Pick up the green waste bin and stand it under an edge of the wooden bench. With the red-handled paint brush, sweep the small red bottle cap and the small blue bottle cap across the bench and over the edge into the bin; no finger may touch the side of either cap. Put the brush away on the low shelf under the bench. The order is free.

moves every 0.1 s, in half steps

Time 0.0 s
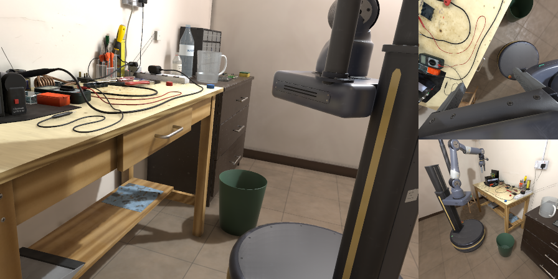C517 R492468503501600500589499545110e573388493

R502498500500500500460
R506506508500502500460
R516518518500504500461
R529534535500506502500
R540548550500508502500
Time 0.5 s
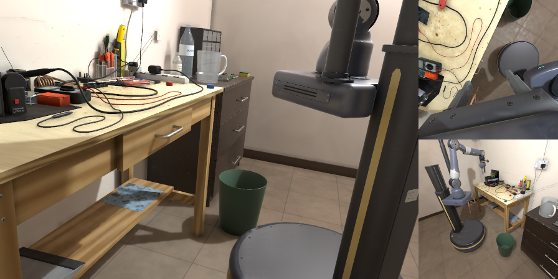C517 R496473509500600500591500542073e574388494

R548558560500510502500
R553564565502512500500
R554566568502514500500
R554566568500512502500
R554568570500512502500
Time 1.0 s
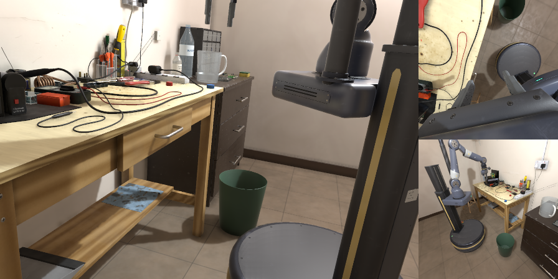C517 R510492527499600499595501531066e577387499

R554566568502512500500
R554564568502512500500
R554566568502512500500
R552566567502514500500
R552566567502514502500
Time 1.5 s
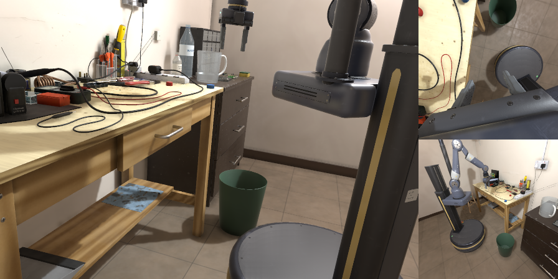C517 R523508544498600500598502520066e573390509

R554566568502512502500
R554566568502512500500
R554566568500512500500
R552566567500512500500
R554570568502514500500
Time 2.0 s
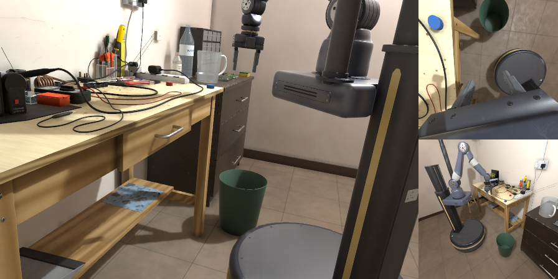C517 R539529564497600500600503507066e569398527

R553570563502514502500
R551572563502514502500
R551574563502516500500
R551574557502516500500
R549576554502516502500
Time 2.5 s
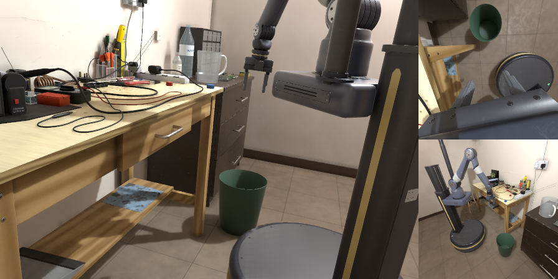C517 R553550581495600501600505493066e570412548

R549580554502516502500
R548580552502518500500
R548582550502518500500
R549582548502518502500
R548584544502520502500
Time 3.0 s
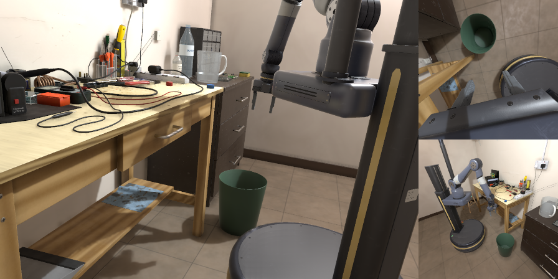C517 R566573595494600502597506476066e576432566

R546588543502520502500
R544588541502520502500
R545586539502522502500
R545588539502522502500
R545590539502520502500
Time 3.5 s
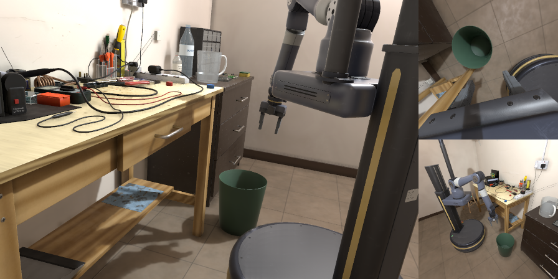C517 R578598606492600504590509457066e586456578

R543586538502518500500
R541582536502520500500
R532566530502516502500
R522544519500510502500
R514522511500506500500
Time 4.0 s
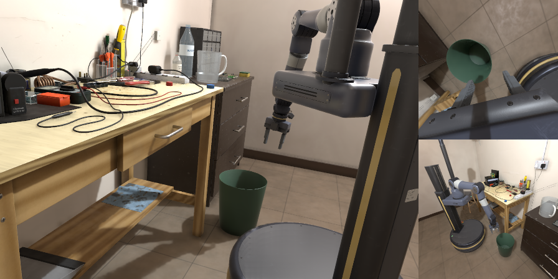C517 R587616614492600505583509445066e594478581

R505508503
hold
hold
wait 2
R500496498
hold
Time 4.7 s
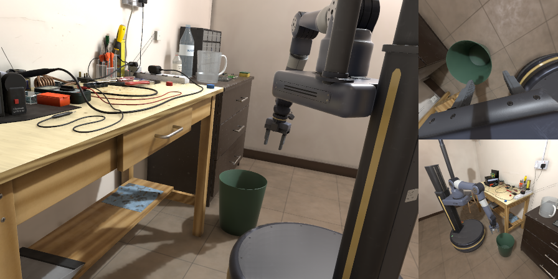C517 R587617615492600505582509444066e594479581

hold
hold
R500502498
R500510498e498510500
R500522500e500524500
R500534500e500534500
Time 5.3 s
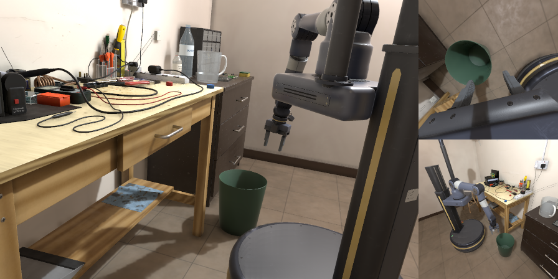C517 R587619615492600505582509444066e594482581

R500544500e500544500
R500552498e500552500
R500552498e500554500
R500546500e500546500
R500542500e500544500
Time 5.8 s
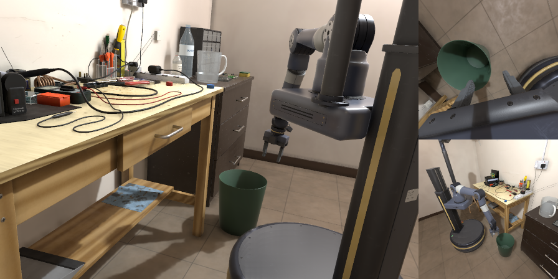C517 R587633615492600505582509444066e594496581

R500542500e500542500
R500542498e500542500
R500542498e500542500
R500544500e500544500
R500544500e500544500
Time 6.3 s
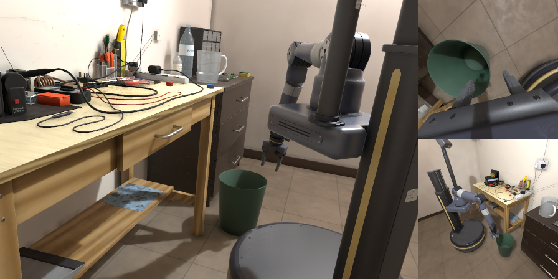C517 R587646615492600505582509444066e594508581

R500540498e500540500
R500542498e500542500
R500542500e500544500
R500538500e500538500
R500528500e500528500
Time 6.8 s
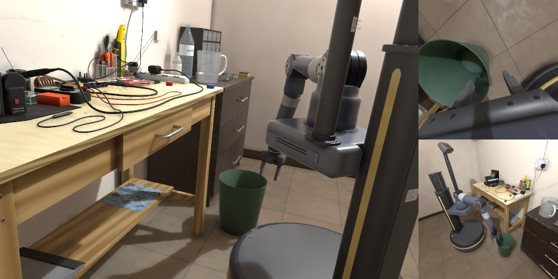C517 R587657615492600505582509444066e594520581

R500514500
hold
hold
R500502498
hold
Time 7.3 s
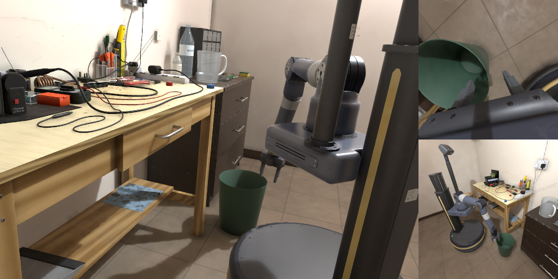C517 R587659615492600505582509444066e594522581

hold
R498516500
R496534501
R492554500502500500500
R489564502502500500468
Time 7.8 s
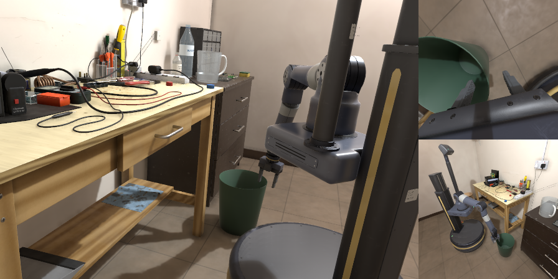C517 R585668615492600505582510444066e593529580

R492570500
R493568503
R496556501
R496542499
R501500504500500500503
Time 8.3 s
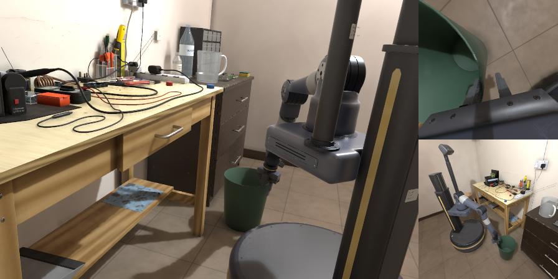C517 R584680616491599506582510444034e593544577

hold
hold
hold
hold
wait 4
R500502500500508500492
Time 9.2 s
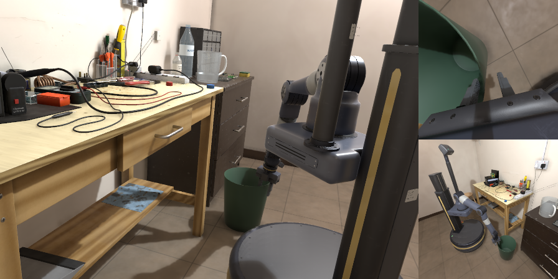C517 R584680616491599506582510444042e593545577

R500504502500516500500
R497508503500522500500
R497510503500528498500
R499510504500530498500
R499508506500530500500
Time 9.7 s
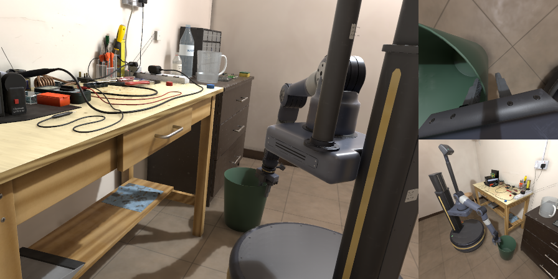C517 R584682617494600507566509426034e591548576

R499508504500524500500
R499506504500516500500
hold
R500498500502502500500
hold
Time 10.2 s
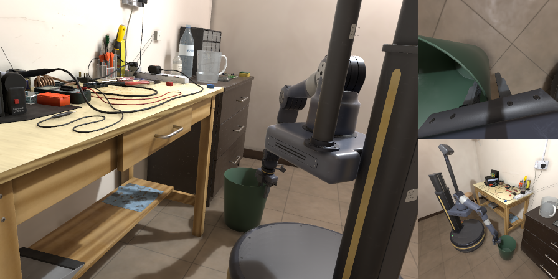C517 R584683618495600508558510419034e591550575

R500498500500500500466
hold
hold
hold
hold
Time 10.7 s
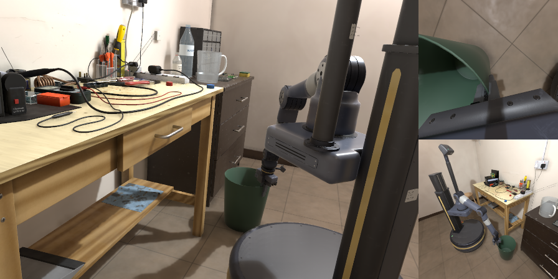C517 R583683618495600508558509419004e591550575

hold
hold
hold
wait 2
R499482496500498500500
R500462492500494502500
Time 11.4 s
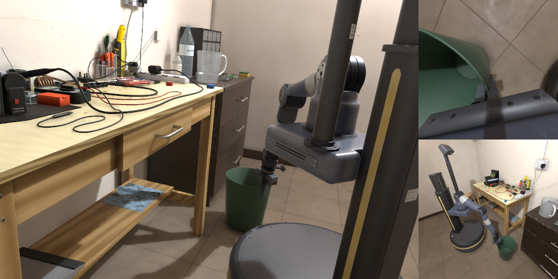C517 R583681617496600506559508420003e591548575

R498438489503488503500
R501428480503480503500
R507442471502472502500
R515468462500466500500
R517486461500464500500
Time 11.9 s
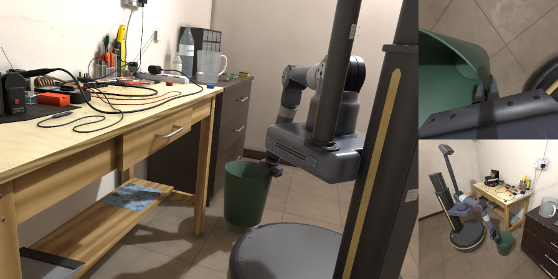C517 R585668609493600505577509437003e592530580

R515494462502464500500
R512498466502464500500
R510500465502464500500
R505498468502464502500
R502498472502464502500
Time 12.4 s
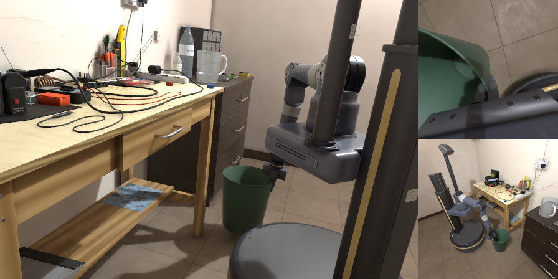C517 R588669600491600502594509468003e594527580

R497498475502462502500
R493498476502464502500
R487496477502464502500
R483496478502464502500
R478498481501464504500
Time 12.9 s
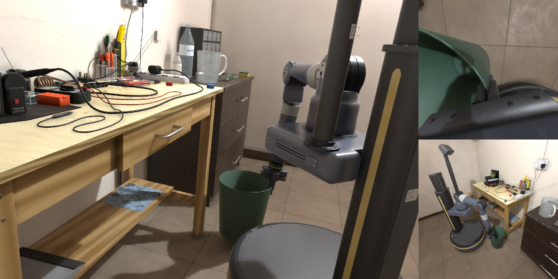C517 R585669593491600500599509504003e592527580

R473498482499464504500
R469498483500462502500
R465498484502462502500
R460498485501464504500
R456498484499464504500
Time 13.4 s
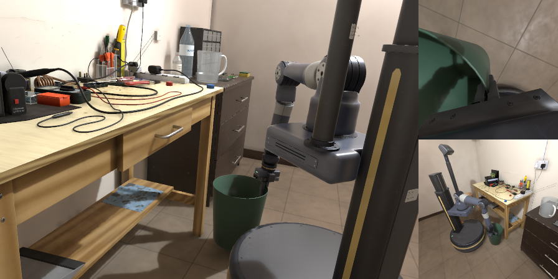C517 R576669588491600496592510539003e584527579

R450496487500464502500
R443496489500464502500
R432496493499464504500
R421498496499464504500
R411498502500466502500
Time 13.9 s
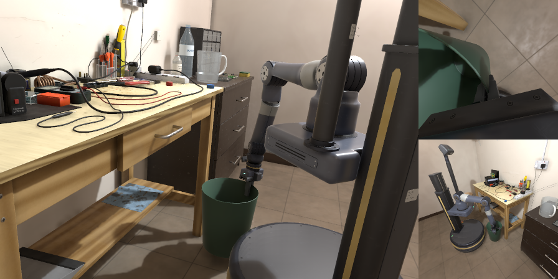C517 R557669586493600494572509569003e570527575

R408496506500468502500
R408496506499470504500
R413498503499472504500
R434496503500478502500
R454496504500484502500
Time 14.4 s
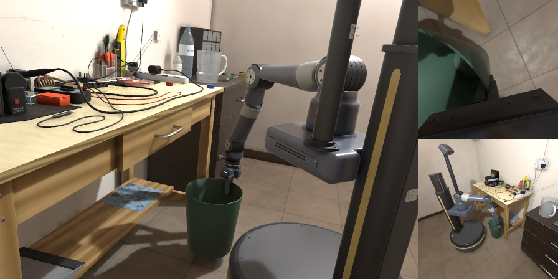C517 R536669588495600493552509585003e554531568

R477496501
R492496498497498503500
hold
R502496500496500501500
hold
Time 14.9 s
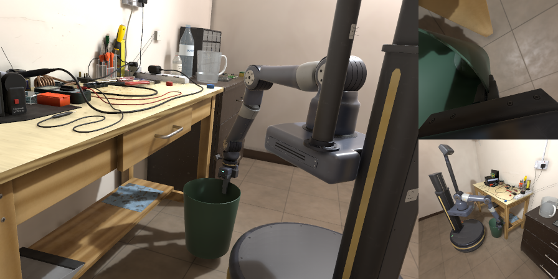C517 R534669588495599491550510586003e553532567

hold
R500512498
R498530498
R498542498498498502500
R500546500
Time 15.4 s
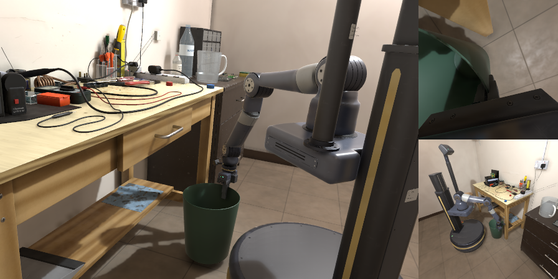C517 R534677588495600491549510586003e554539565

R500536500
R500522500
R498514500
R500512498500500500540
R500506498500500500540
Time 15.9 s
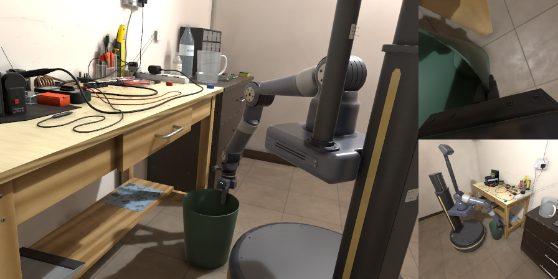C517 R534683588495600492549509586008e555547563

R500502498500500500540
R500500498500500500538
hold
hold
hold
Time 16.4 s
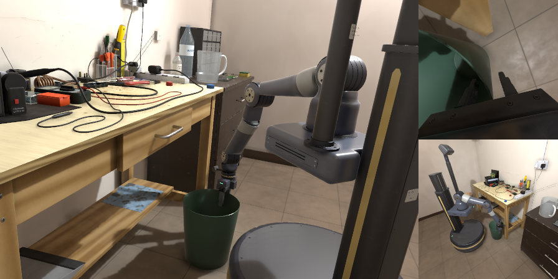C517 R534683588495600492549509586050e555548563

hold
hold
hold
R502480500
R503460503
R503434507
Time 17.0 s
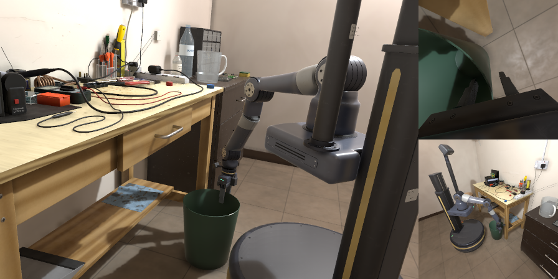C517 R534678588495600492549509586050e554543564

R503412505500498500540
R504398499503494497540
R504396491508488494540
R502394482510482492540
R501394476510478490540
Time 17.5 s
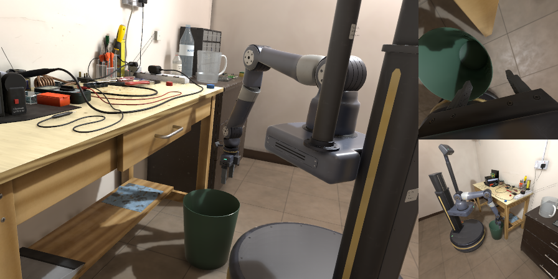C517 R535650586501600498540502592083e550513566

R502398474512476491500
R502396474513476489500
R502396474513476489500
R500396473513476489500
R502398474512476491500
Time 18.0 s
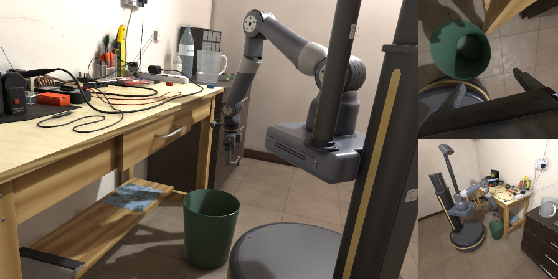C517 R535621579509599512517487598110e545484555

R502396474512476491500
R502394474513476489500
R500394473513476489500
R500394473513476489500
R500394473515478489500
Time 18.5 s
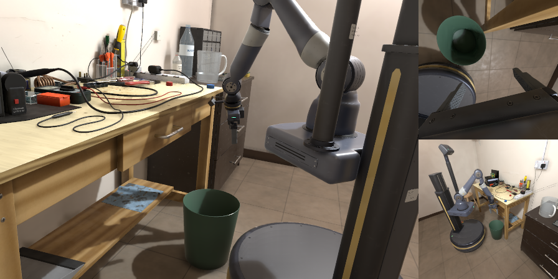C517 R535592572514595527492474596110e548459537

R499396475515476489500
R499396475513476489500
R496394474513476489500
R487398477513474489500
R474400478513472487500
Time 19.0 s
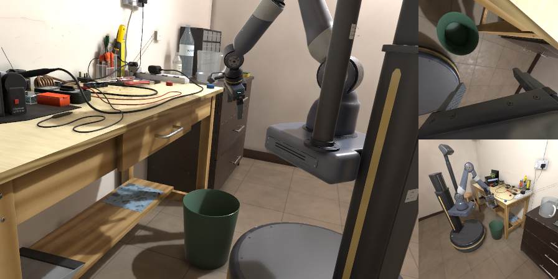C517 R532563565515589543466464587110e560440517

R466406480514470485500
R453416483512470482500
R443426487510470482500
R432438493510470482500
R423448495510470482500
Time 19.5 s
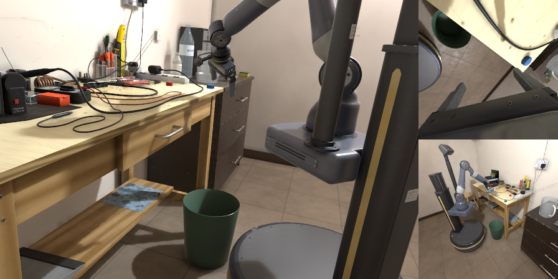C517 R516542561515581557437463568110e564435505

R412458499509470479500
R405466501509472479500
R399476504508472481500
R396482505506472481500
R396486507507472479500
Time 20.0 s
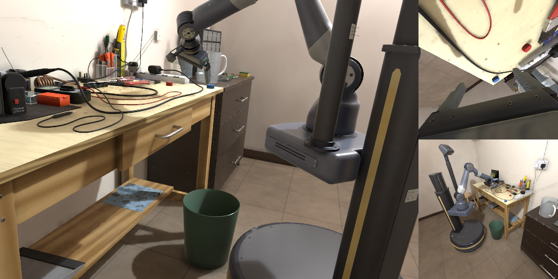C517 R489535562514574566415474546110e550443504

R398488508506474481500
R393488509506474481500
R396488507506472481500
R394488507506472481500
R396488507506474481500
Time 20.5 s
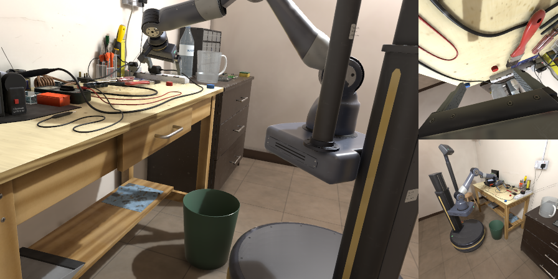C517 R459532564510568573403491521110e532459505

R402494508506476483500
R408502510505478487500
R427522512504484493500
R450538513503492497500
R466536513
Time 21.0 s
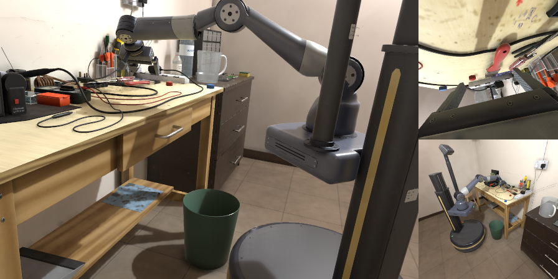C517 R440537567506565576400501508110e518482506

R477530511
R490516506
hold
hold
hold
hold
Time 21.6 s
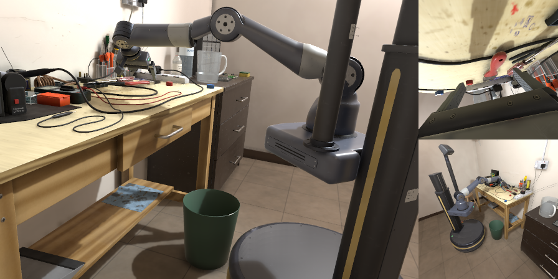C517 R437541568506564576400500507110e515489507

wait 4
R502500500
R502504500
R502508500
R502508500
R502508500
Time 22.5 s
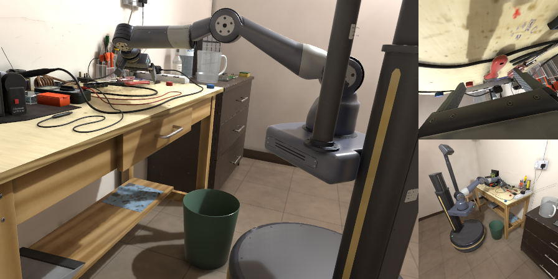C517 R436543568506564576400500507110e515490507

R500508500
R500508500
R502508498
R504508499
R502508498
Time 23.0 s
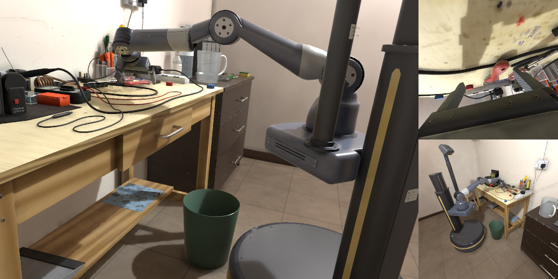C517 R436546568506564576400500507110e515491507

R502508500
R502508500
R502508500
R502508498
R502508498
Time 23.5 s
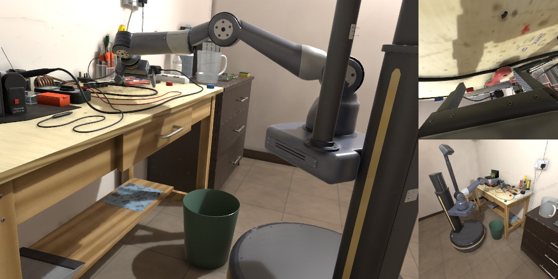C517 R436549568506564576400500507110e514493507

R502508498
R502508500
R502508500
R502498500
hold
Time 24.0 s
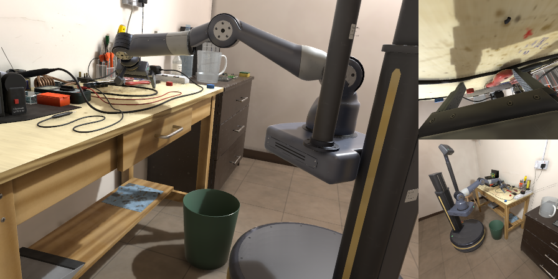C517 R436550568506564576400501507110e514493507

hold
hold
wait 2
R502496500502500502460
R502494498502500500460
R509496498500500500460
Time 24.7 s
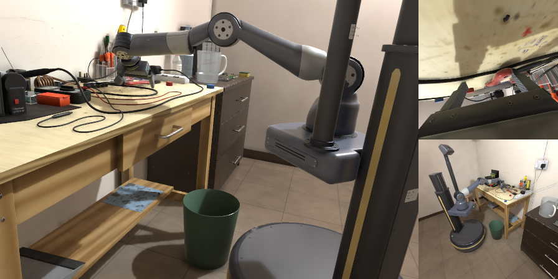C517 R437550568506564577400500508095e514493507

R515498499500500500460
R512496501500500500460
R506498499500500500460
R502498498500500500460
R500498498500500500460
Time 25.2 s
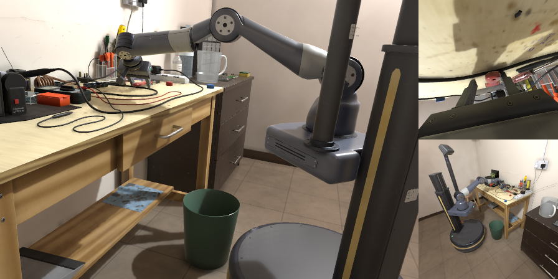C517 R438549568506564577400500507050e515490507

R502498498500500500460
R502498500500500502460
R502496500500500502464
hold
hold
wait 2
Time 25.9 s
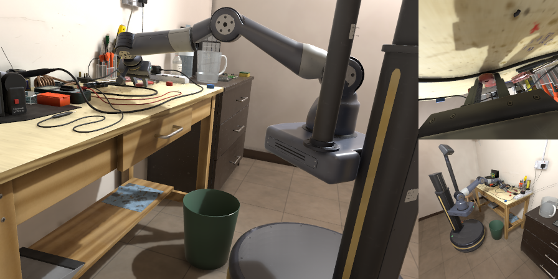C517 R438549568506564576400500508030e515489507

R502480498
R502462500
R507446504498506508500
R513440507496516516500
R518446510495522523500
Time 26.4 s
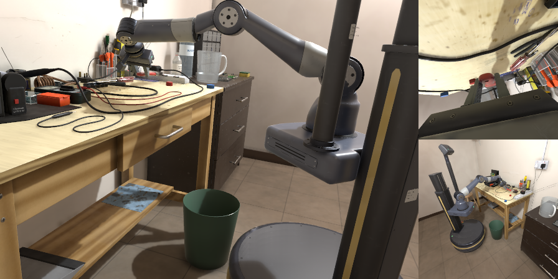C517 R439538569506567574402492515030e517484508

R517460514492524525500
R519466515492524525500
R520466513492524527500
R518464512494524527500
R518466512492524525500
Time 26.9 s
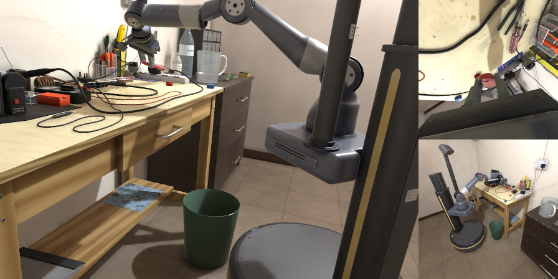C517 R444529573505573568413470539030e522475511

R518466512492524525500
R517464514494524527500
R517466514492524527500
R518466512492524527500
R517468514492524525500
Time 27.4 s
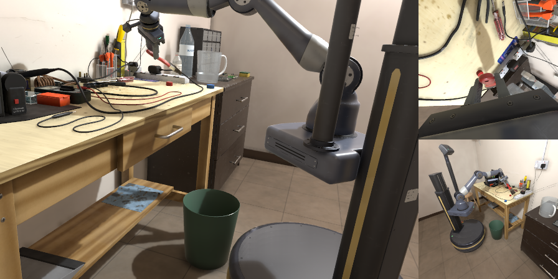C517 R448520577501579561434454560030e528468514

R515468514492524525500
R513468513492526527500
R513470515492526527500
R513472517492524527500
R513474517492524525500
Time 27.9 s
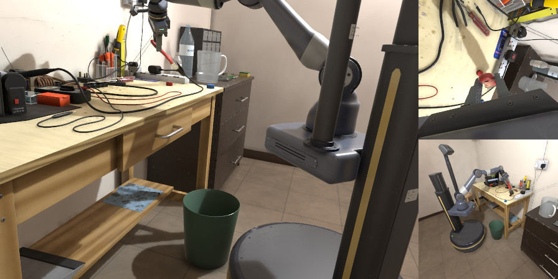C517 R451513581494583555464447577030e533462517

R513474517492524525500
R511474517492524525500
R509476516492526525500
R508476518492526527500
R508478520492524527500
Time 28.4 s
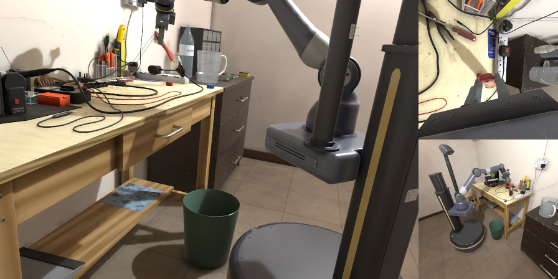C517 R453507586487585551493448585030e537459520

R508478520492524527500
R506480518492526525500
R508480520492524525500
R505484522490524524500
R505482522490526526500
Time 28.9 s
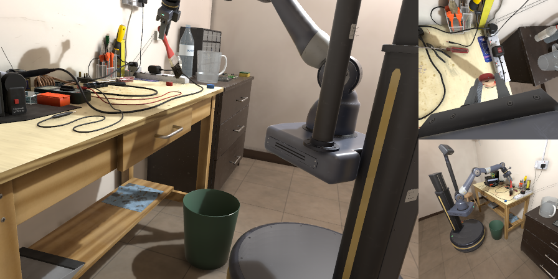C517 R454502592477585547529460587030e541456523

R503484521492524525500
R503484521492524525500
R505484524490526526500
R505482524490524526500
R503482521492524525500
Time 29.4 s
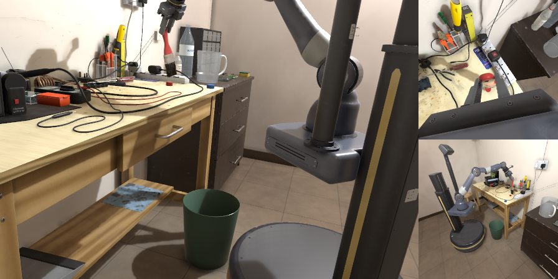C517 R455498599468582546557478579030e544455526

R503484523492526525500
R505484524492524525500
R505486522492524525500
R505500513494518517500
R503516507496508509500
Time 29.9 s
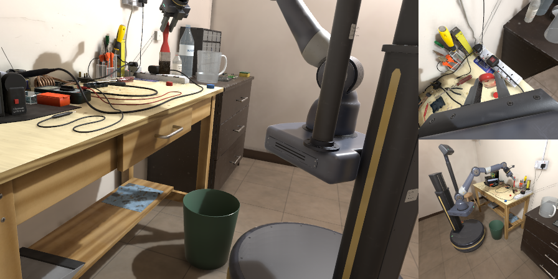C517 R455497604462579548575496566030e547454527

R502512502
hold
hold
R504498499
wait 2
R502500498
R502506498500502502500
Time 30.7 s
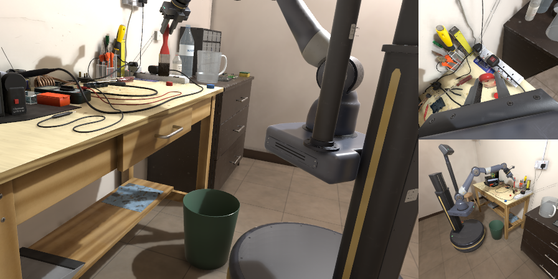C517 R455499604461579548575497566030e547453527

R502508498
R502506500
R504508501
R504510499
R504506499
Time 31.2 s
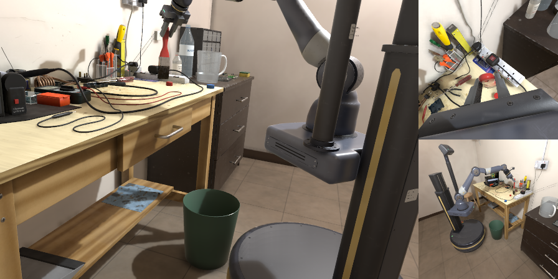C517 R455502605461579548576498565030e547453527

R502506498
R502508498
R502508498
R502506498500500502500
R504506499
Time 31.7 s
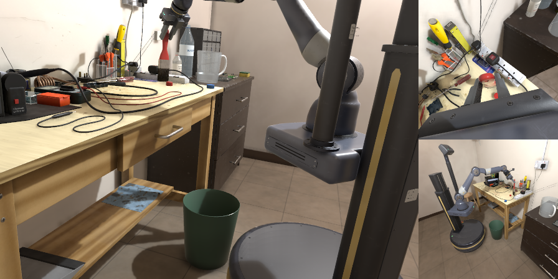C517 R455504604461578548576498565030e547453527

R504506501
R502508500
R502508498
R502508498
R502496498
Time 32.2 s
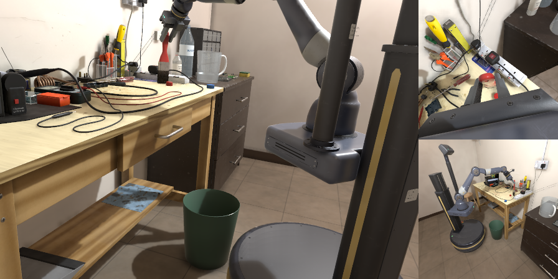C517 R455507604460578548576498565030e547453527

hold
hold
hold
hold
hold
R518494486500498500500
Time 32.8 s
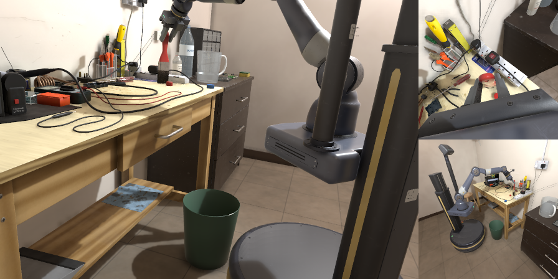C517 R455507604460578548575498566030e547453528

R529492470500494500500
R538492459500492500500
R541498454500492500500
R542498452500492500500
R542498452500490500500
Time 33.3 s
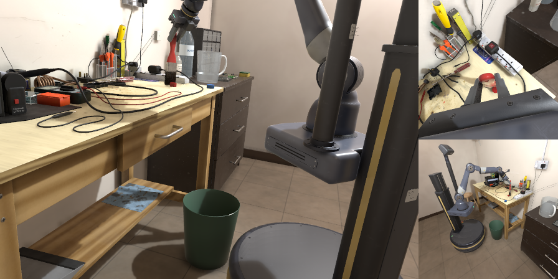C517 R465506593457578545570498571030e558442520

R543498454500486500500
R545498457498482500500
R546498459498476500500
R546498459500472500500
R543498465500468500500
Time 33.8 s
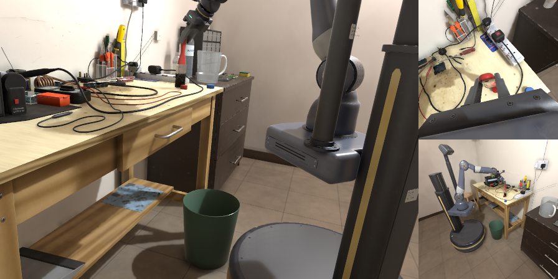C517 R477506581448578534553498584030e571434512

R538498468500464498500
R534498475500462498500
R529498480500462500500
R522498484500466500500
R517498487500474500500
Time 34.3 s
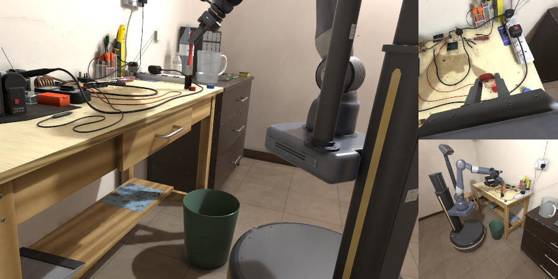C517 R484505575440578516523498597030e578431511

R512500494500486500500
hold
hold
hold
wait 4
R513500497
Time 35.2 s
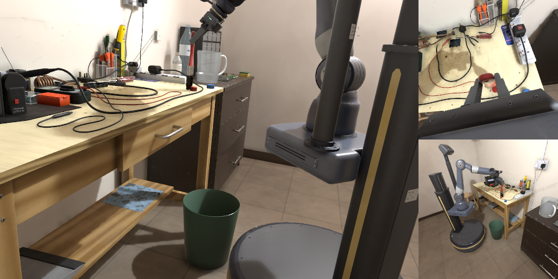C517 R486506575439578513519498598030e578431511

R524498495500502500500
R526490496
R526482496
R526480496
R526480496
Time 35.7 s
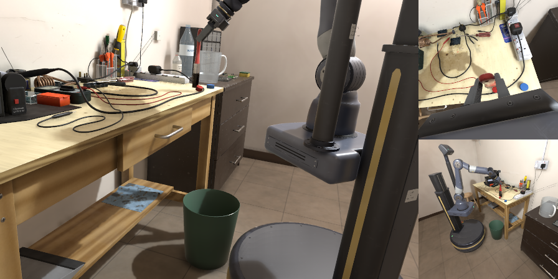C517 R492503573439578514520498598030e583430508

R524482495
R526482496
R528484496
R528486494
R526492494500500498500
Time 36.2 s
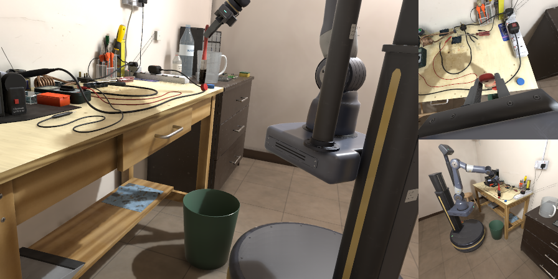C517 R499498572439578514520498598030e588428504

R523496497500502498500
R515488516500512500500
R504478536500524502500
R499480549502532502500
R498490553502536500500
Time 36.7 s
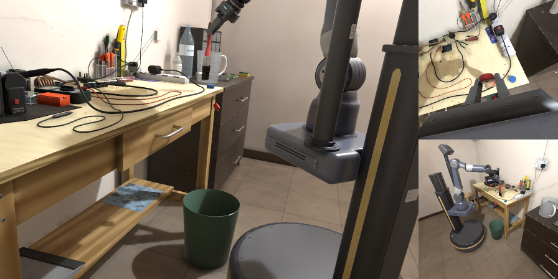C517 R501495580443578526539498592030e589428503

R498492555500536500500
R498492553500536502500
R501494551502536502500
R503494550502536500500
R505496550500538500500
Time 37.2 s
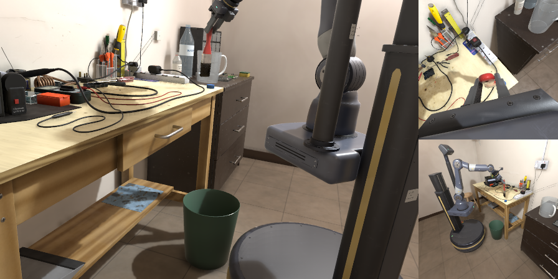C517 R501494595455578544568498573030e584429508

R505498548500538500500
R508498547500536500500
R509498543500536500500
R511500543500536500500
R511502541500536500500
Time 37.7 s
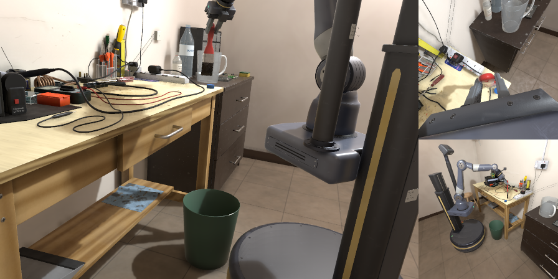C517 R503494608474578556589497546030e577433514

R511500541500538500500
R510502537500536500500
R506514526500524502500
R505522513500512502500
R505516505
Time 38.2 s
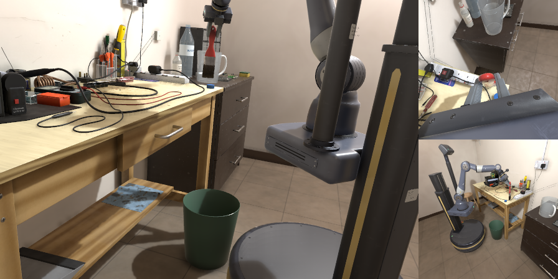C517 R504498615487579560597498524030e571437520

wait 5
R500496498
hold
hold
R502498498
hold
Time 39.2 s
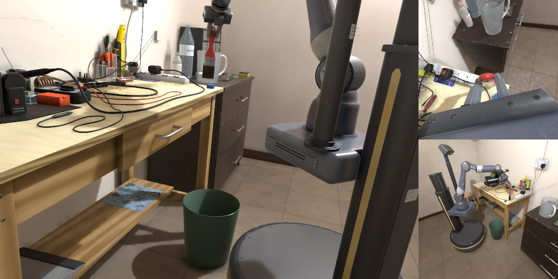C517 R504498615487579560597498524030e570437520

R502500498
R504514499
R505528497
R505532489502502500500
R507526479
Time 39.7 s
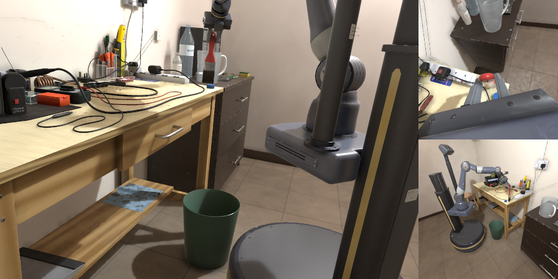C517 R505504613487578561597498523030e570437520

R509514467
R512504458
R513500454
R513498454
R515498454
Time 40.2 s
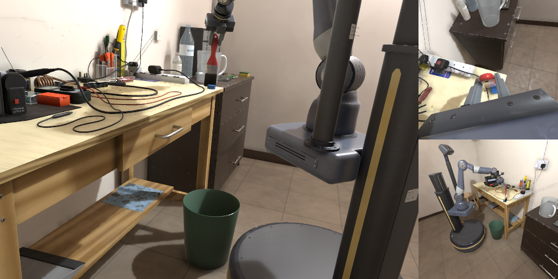C517 R507505602487578561597498523030e574433513

R513498454
R512498456498500500500
R512498456
R512498456
R512498456
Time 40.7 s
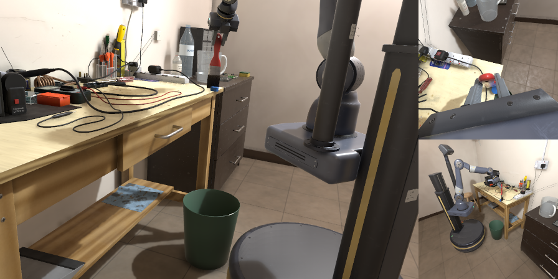C517 R510505589487578561597498523030e580430506

R511498459
R511500468
R506500481
hold
hold
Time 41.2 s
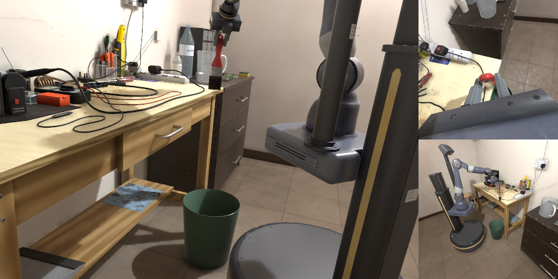C517 R512505583488578561597497523030e583429502

hold
hold
hold
R511494486497502503500
R525490471490506506500
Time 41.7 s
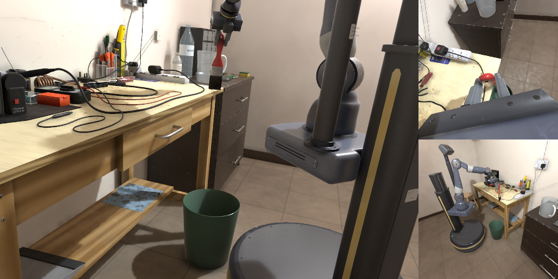C517 R513505581487579559598500522030e585428501

R540486452484510509500
R549488439477512511500
R548502435474514515500
R539522437472516514500
R529542443470516514500
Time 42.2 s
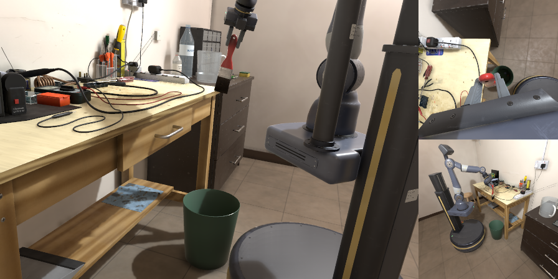C517 R524506565483589542599515508030e597426492

R521554451470516514500
R516560455472516516500
R515564454472516516500
R514564456472516514500
R514564456472516514500
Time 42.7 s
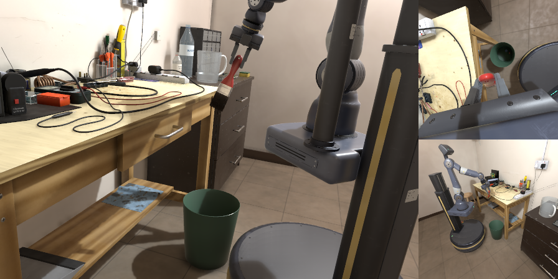C517 R528524552475595520595528486030e598426492

R514562456472516514500
R514558458472516514500
R511546468477512511500
R507532477484508509500
R505516489
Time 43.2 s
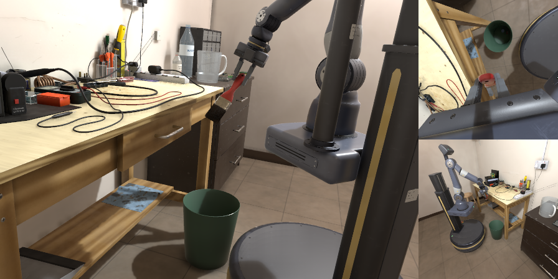C517 R531537543466594504589533469030e596426495

hold
hold
R500498500
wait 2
R502500500500500502500
hold
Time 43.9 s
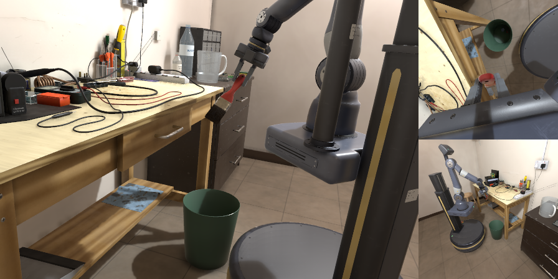C517 R531537543466594504589534469030e596426495

R500500500
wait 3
R502500500
R502506500e500508500
R500516500e500518500
R500526500e500528500
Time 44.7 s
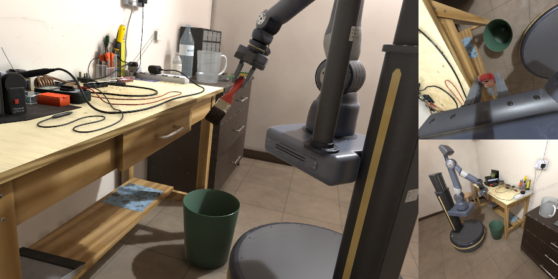C517 R531539543466594504589534469030e595428495

R502532500e500534498
R502538500e500538500
R500546500e495540503
R500548500e495542505
R502544500e498542502
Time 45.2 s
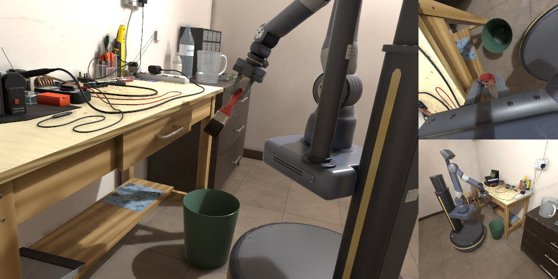C517 R531551543466594504589534469030e594439496

R502540500e500542500
R502538500e500540498
R500540500e500540500
R500542500e500540500
R502538498e500540498
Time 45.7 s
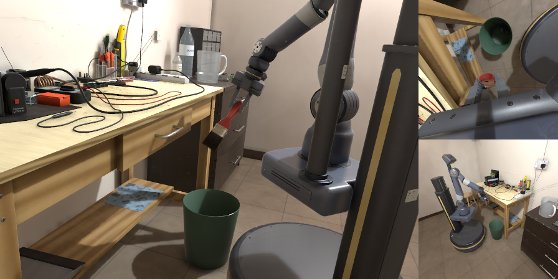C517 R531563543466594504589534469030e594450496

R502536498e502540498
R500538500e500540500
R500538500e500540500
R502538500e500540500
R502538500e500540500
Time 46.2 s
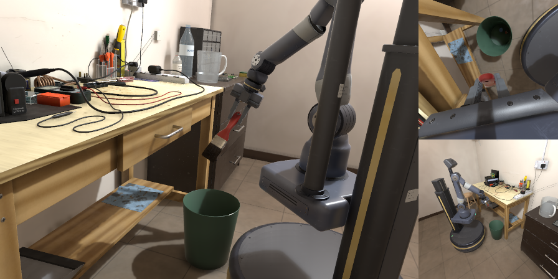C517 R531573543466594504589534469030e594461496

R500540500e500540500
R500540500e500540500
R502536500e500540498
R502538500e500540500
R500540500e500540500
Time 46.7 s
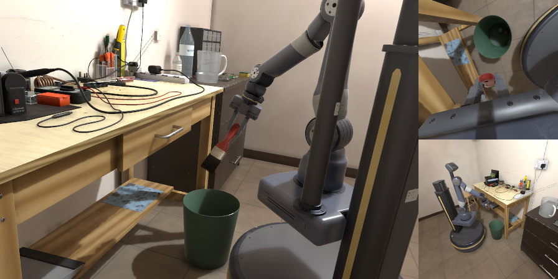C517 R531584543466594504589534469030e594472496

R500540500e500540500
R500536500e500540498
R502538500e500540498
R502538500e500540498
R500538500e500540500
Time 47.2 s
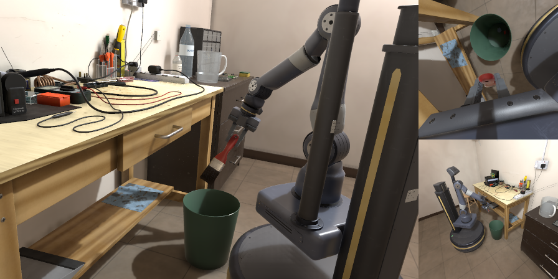C517 R531596543466594504589534469030e594483496

R500538500e500540500
R500536500e500540498
R502532500e505540495
R502524500e508536494
R500516500e503524497
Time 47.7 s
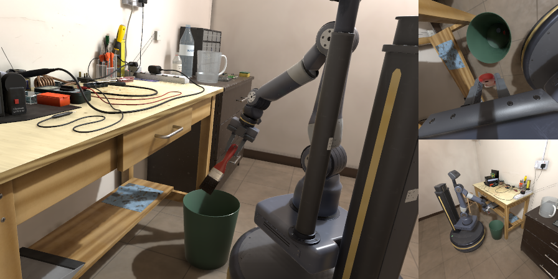C517 R531605543466594504589534469030e595494495

R500506500e500508500
hold
hold
hold
R488512497494504501500
R472526496489506504500
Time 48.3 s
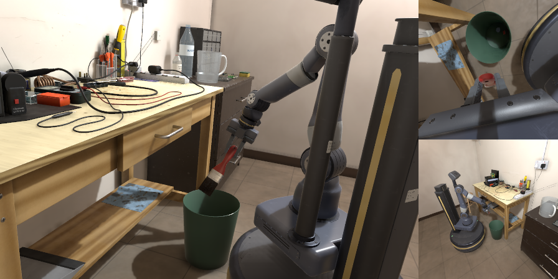C517 R530607543466594503588533467030e594495496

R454544494482508506500
R438560492475512509500
R428570492471514512500
R424572491469516511500
R420572490469516511500
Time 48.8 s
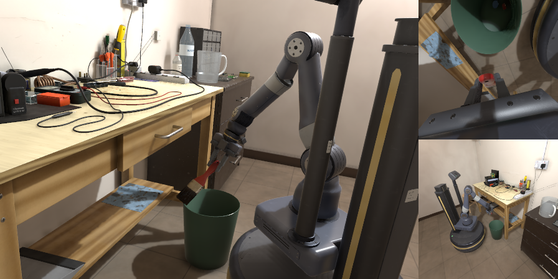C517 R515621541459590488582531452030e574502515

R420572490468516513500
R422572491468516513500
R424570493471516512500
R422570493469516511500
R420570492468516513500
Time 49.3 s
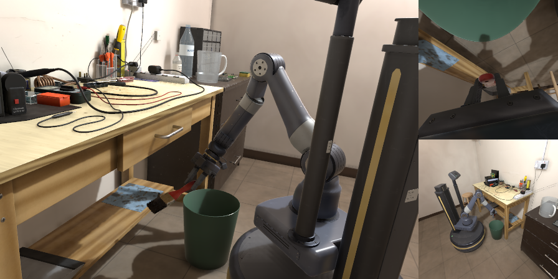C517 R491643539446578468569520431030e551522532

R422568493470516514500
R420566492471516512500
R416562491471514510500
R413556493475512511500
R409548494479512510500
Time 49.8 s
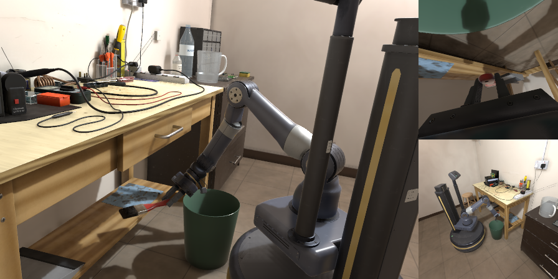C517 R469662536434562458558505419030e535548540

R403542494484510507500
R401532494490506506500
R397526495493504505500
R396518497
R395514495
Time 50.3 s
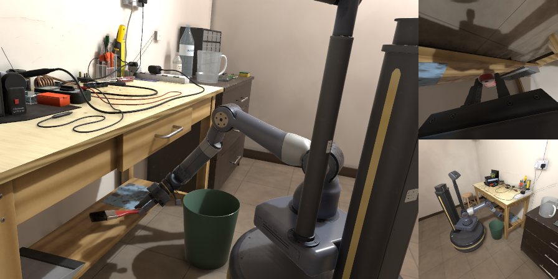C517 R441672535430556455553499415030e524569536

R399510494
R411510496
R441512497503500495500
R475514501509502490500
R493506503
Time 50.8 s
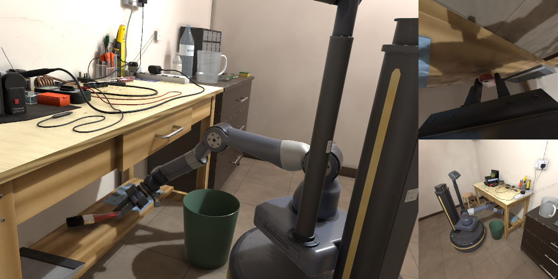C517 R422676534433560457553499415030e519585531

hold
hold
hold
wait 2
R500494500
hold
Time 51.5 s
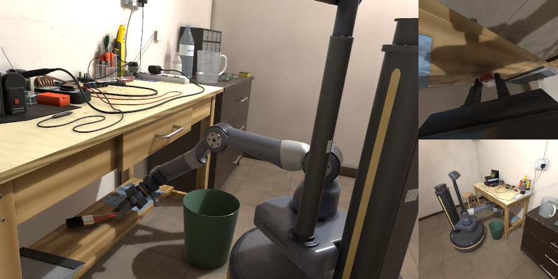C517 R422676534433561458553500415030e519585530

R500496500
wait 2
R500500500
R500504500
R500508500
R500508500
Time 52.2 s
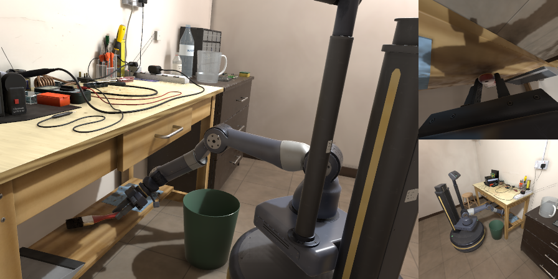C517 R422678534433561458553500415030e519586530

R502510500
R502508500
R500508500
R500506500
R500508500
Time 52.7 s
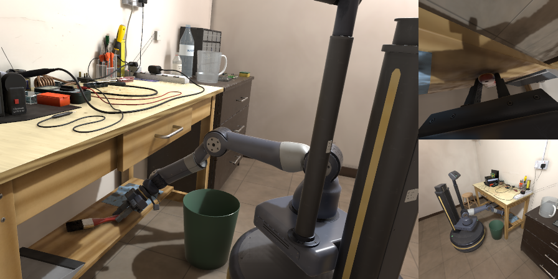C517 R422681534433561458553500415030e519589530

R500508500
R502498500
hold
hold
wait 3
R500496498
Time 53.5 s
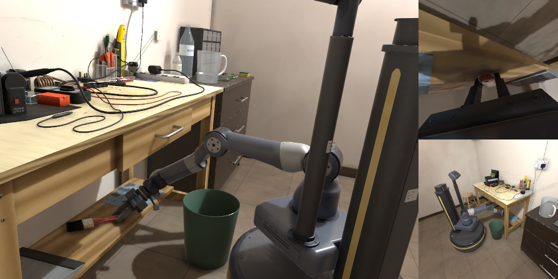C517 R422681534433561458553500415030e519589531

R500496498500498500520
R500494500
R500496500500500500500
R500496500
hold
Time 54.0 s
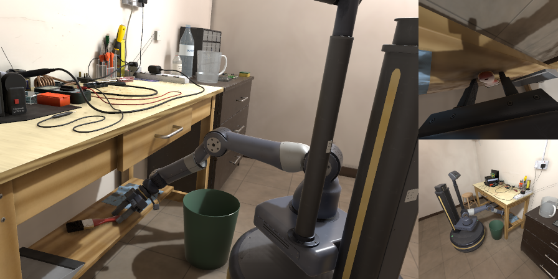C517 R422680534433561458553500415050e519589530

hold
R509486506
R520472511
R538456515
R557450513
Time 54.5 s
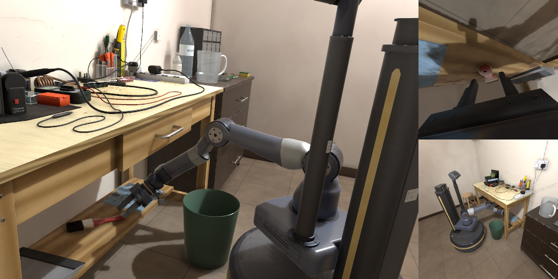C517 R428674537433561458553500415050e520580533

R576458499
R590472483
R594478474
R594482472
R592484474
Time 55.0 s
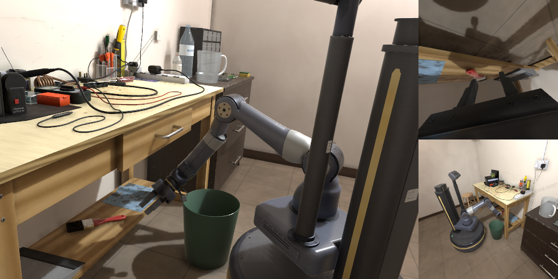C517 R452667532433561458553500415050e526558535

R581486475
R562490481
R540494488
R520496494
hold
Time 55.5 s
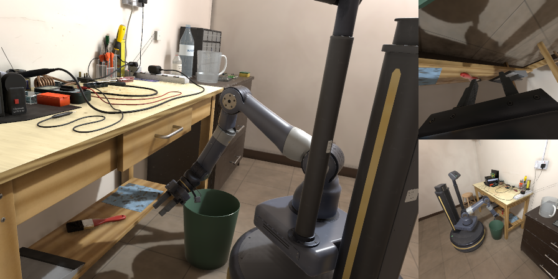C517 R464665528433561458553500415050e530550536

hold
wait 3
R500500498
hold
hold
hold
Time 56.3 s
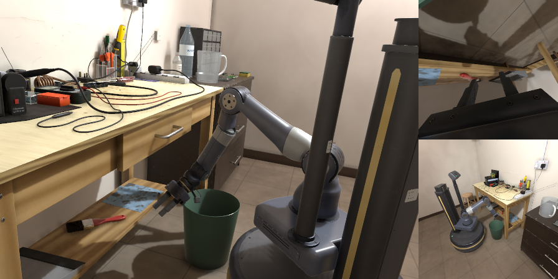C517 R464665528433561458553500415050e530550536

hold
hold
hold
hold
R502498500
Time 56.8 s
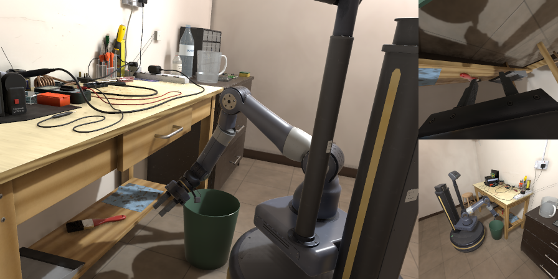C517 R464665528433561458553500415050e530550536

done
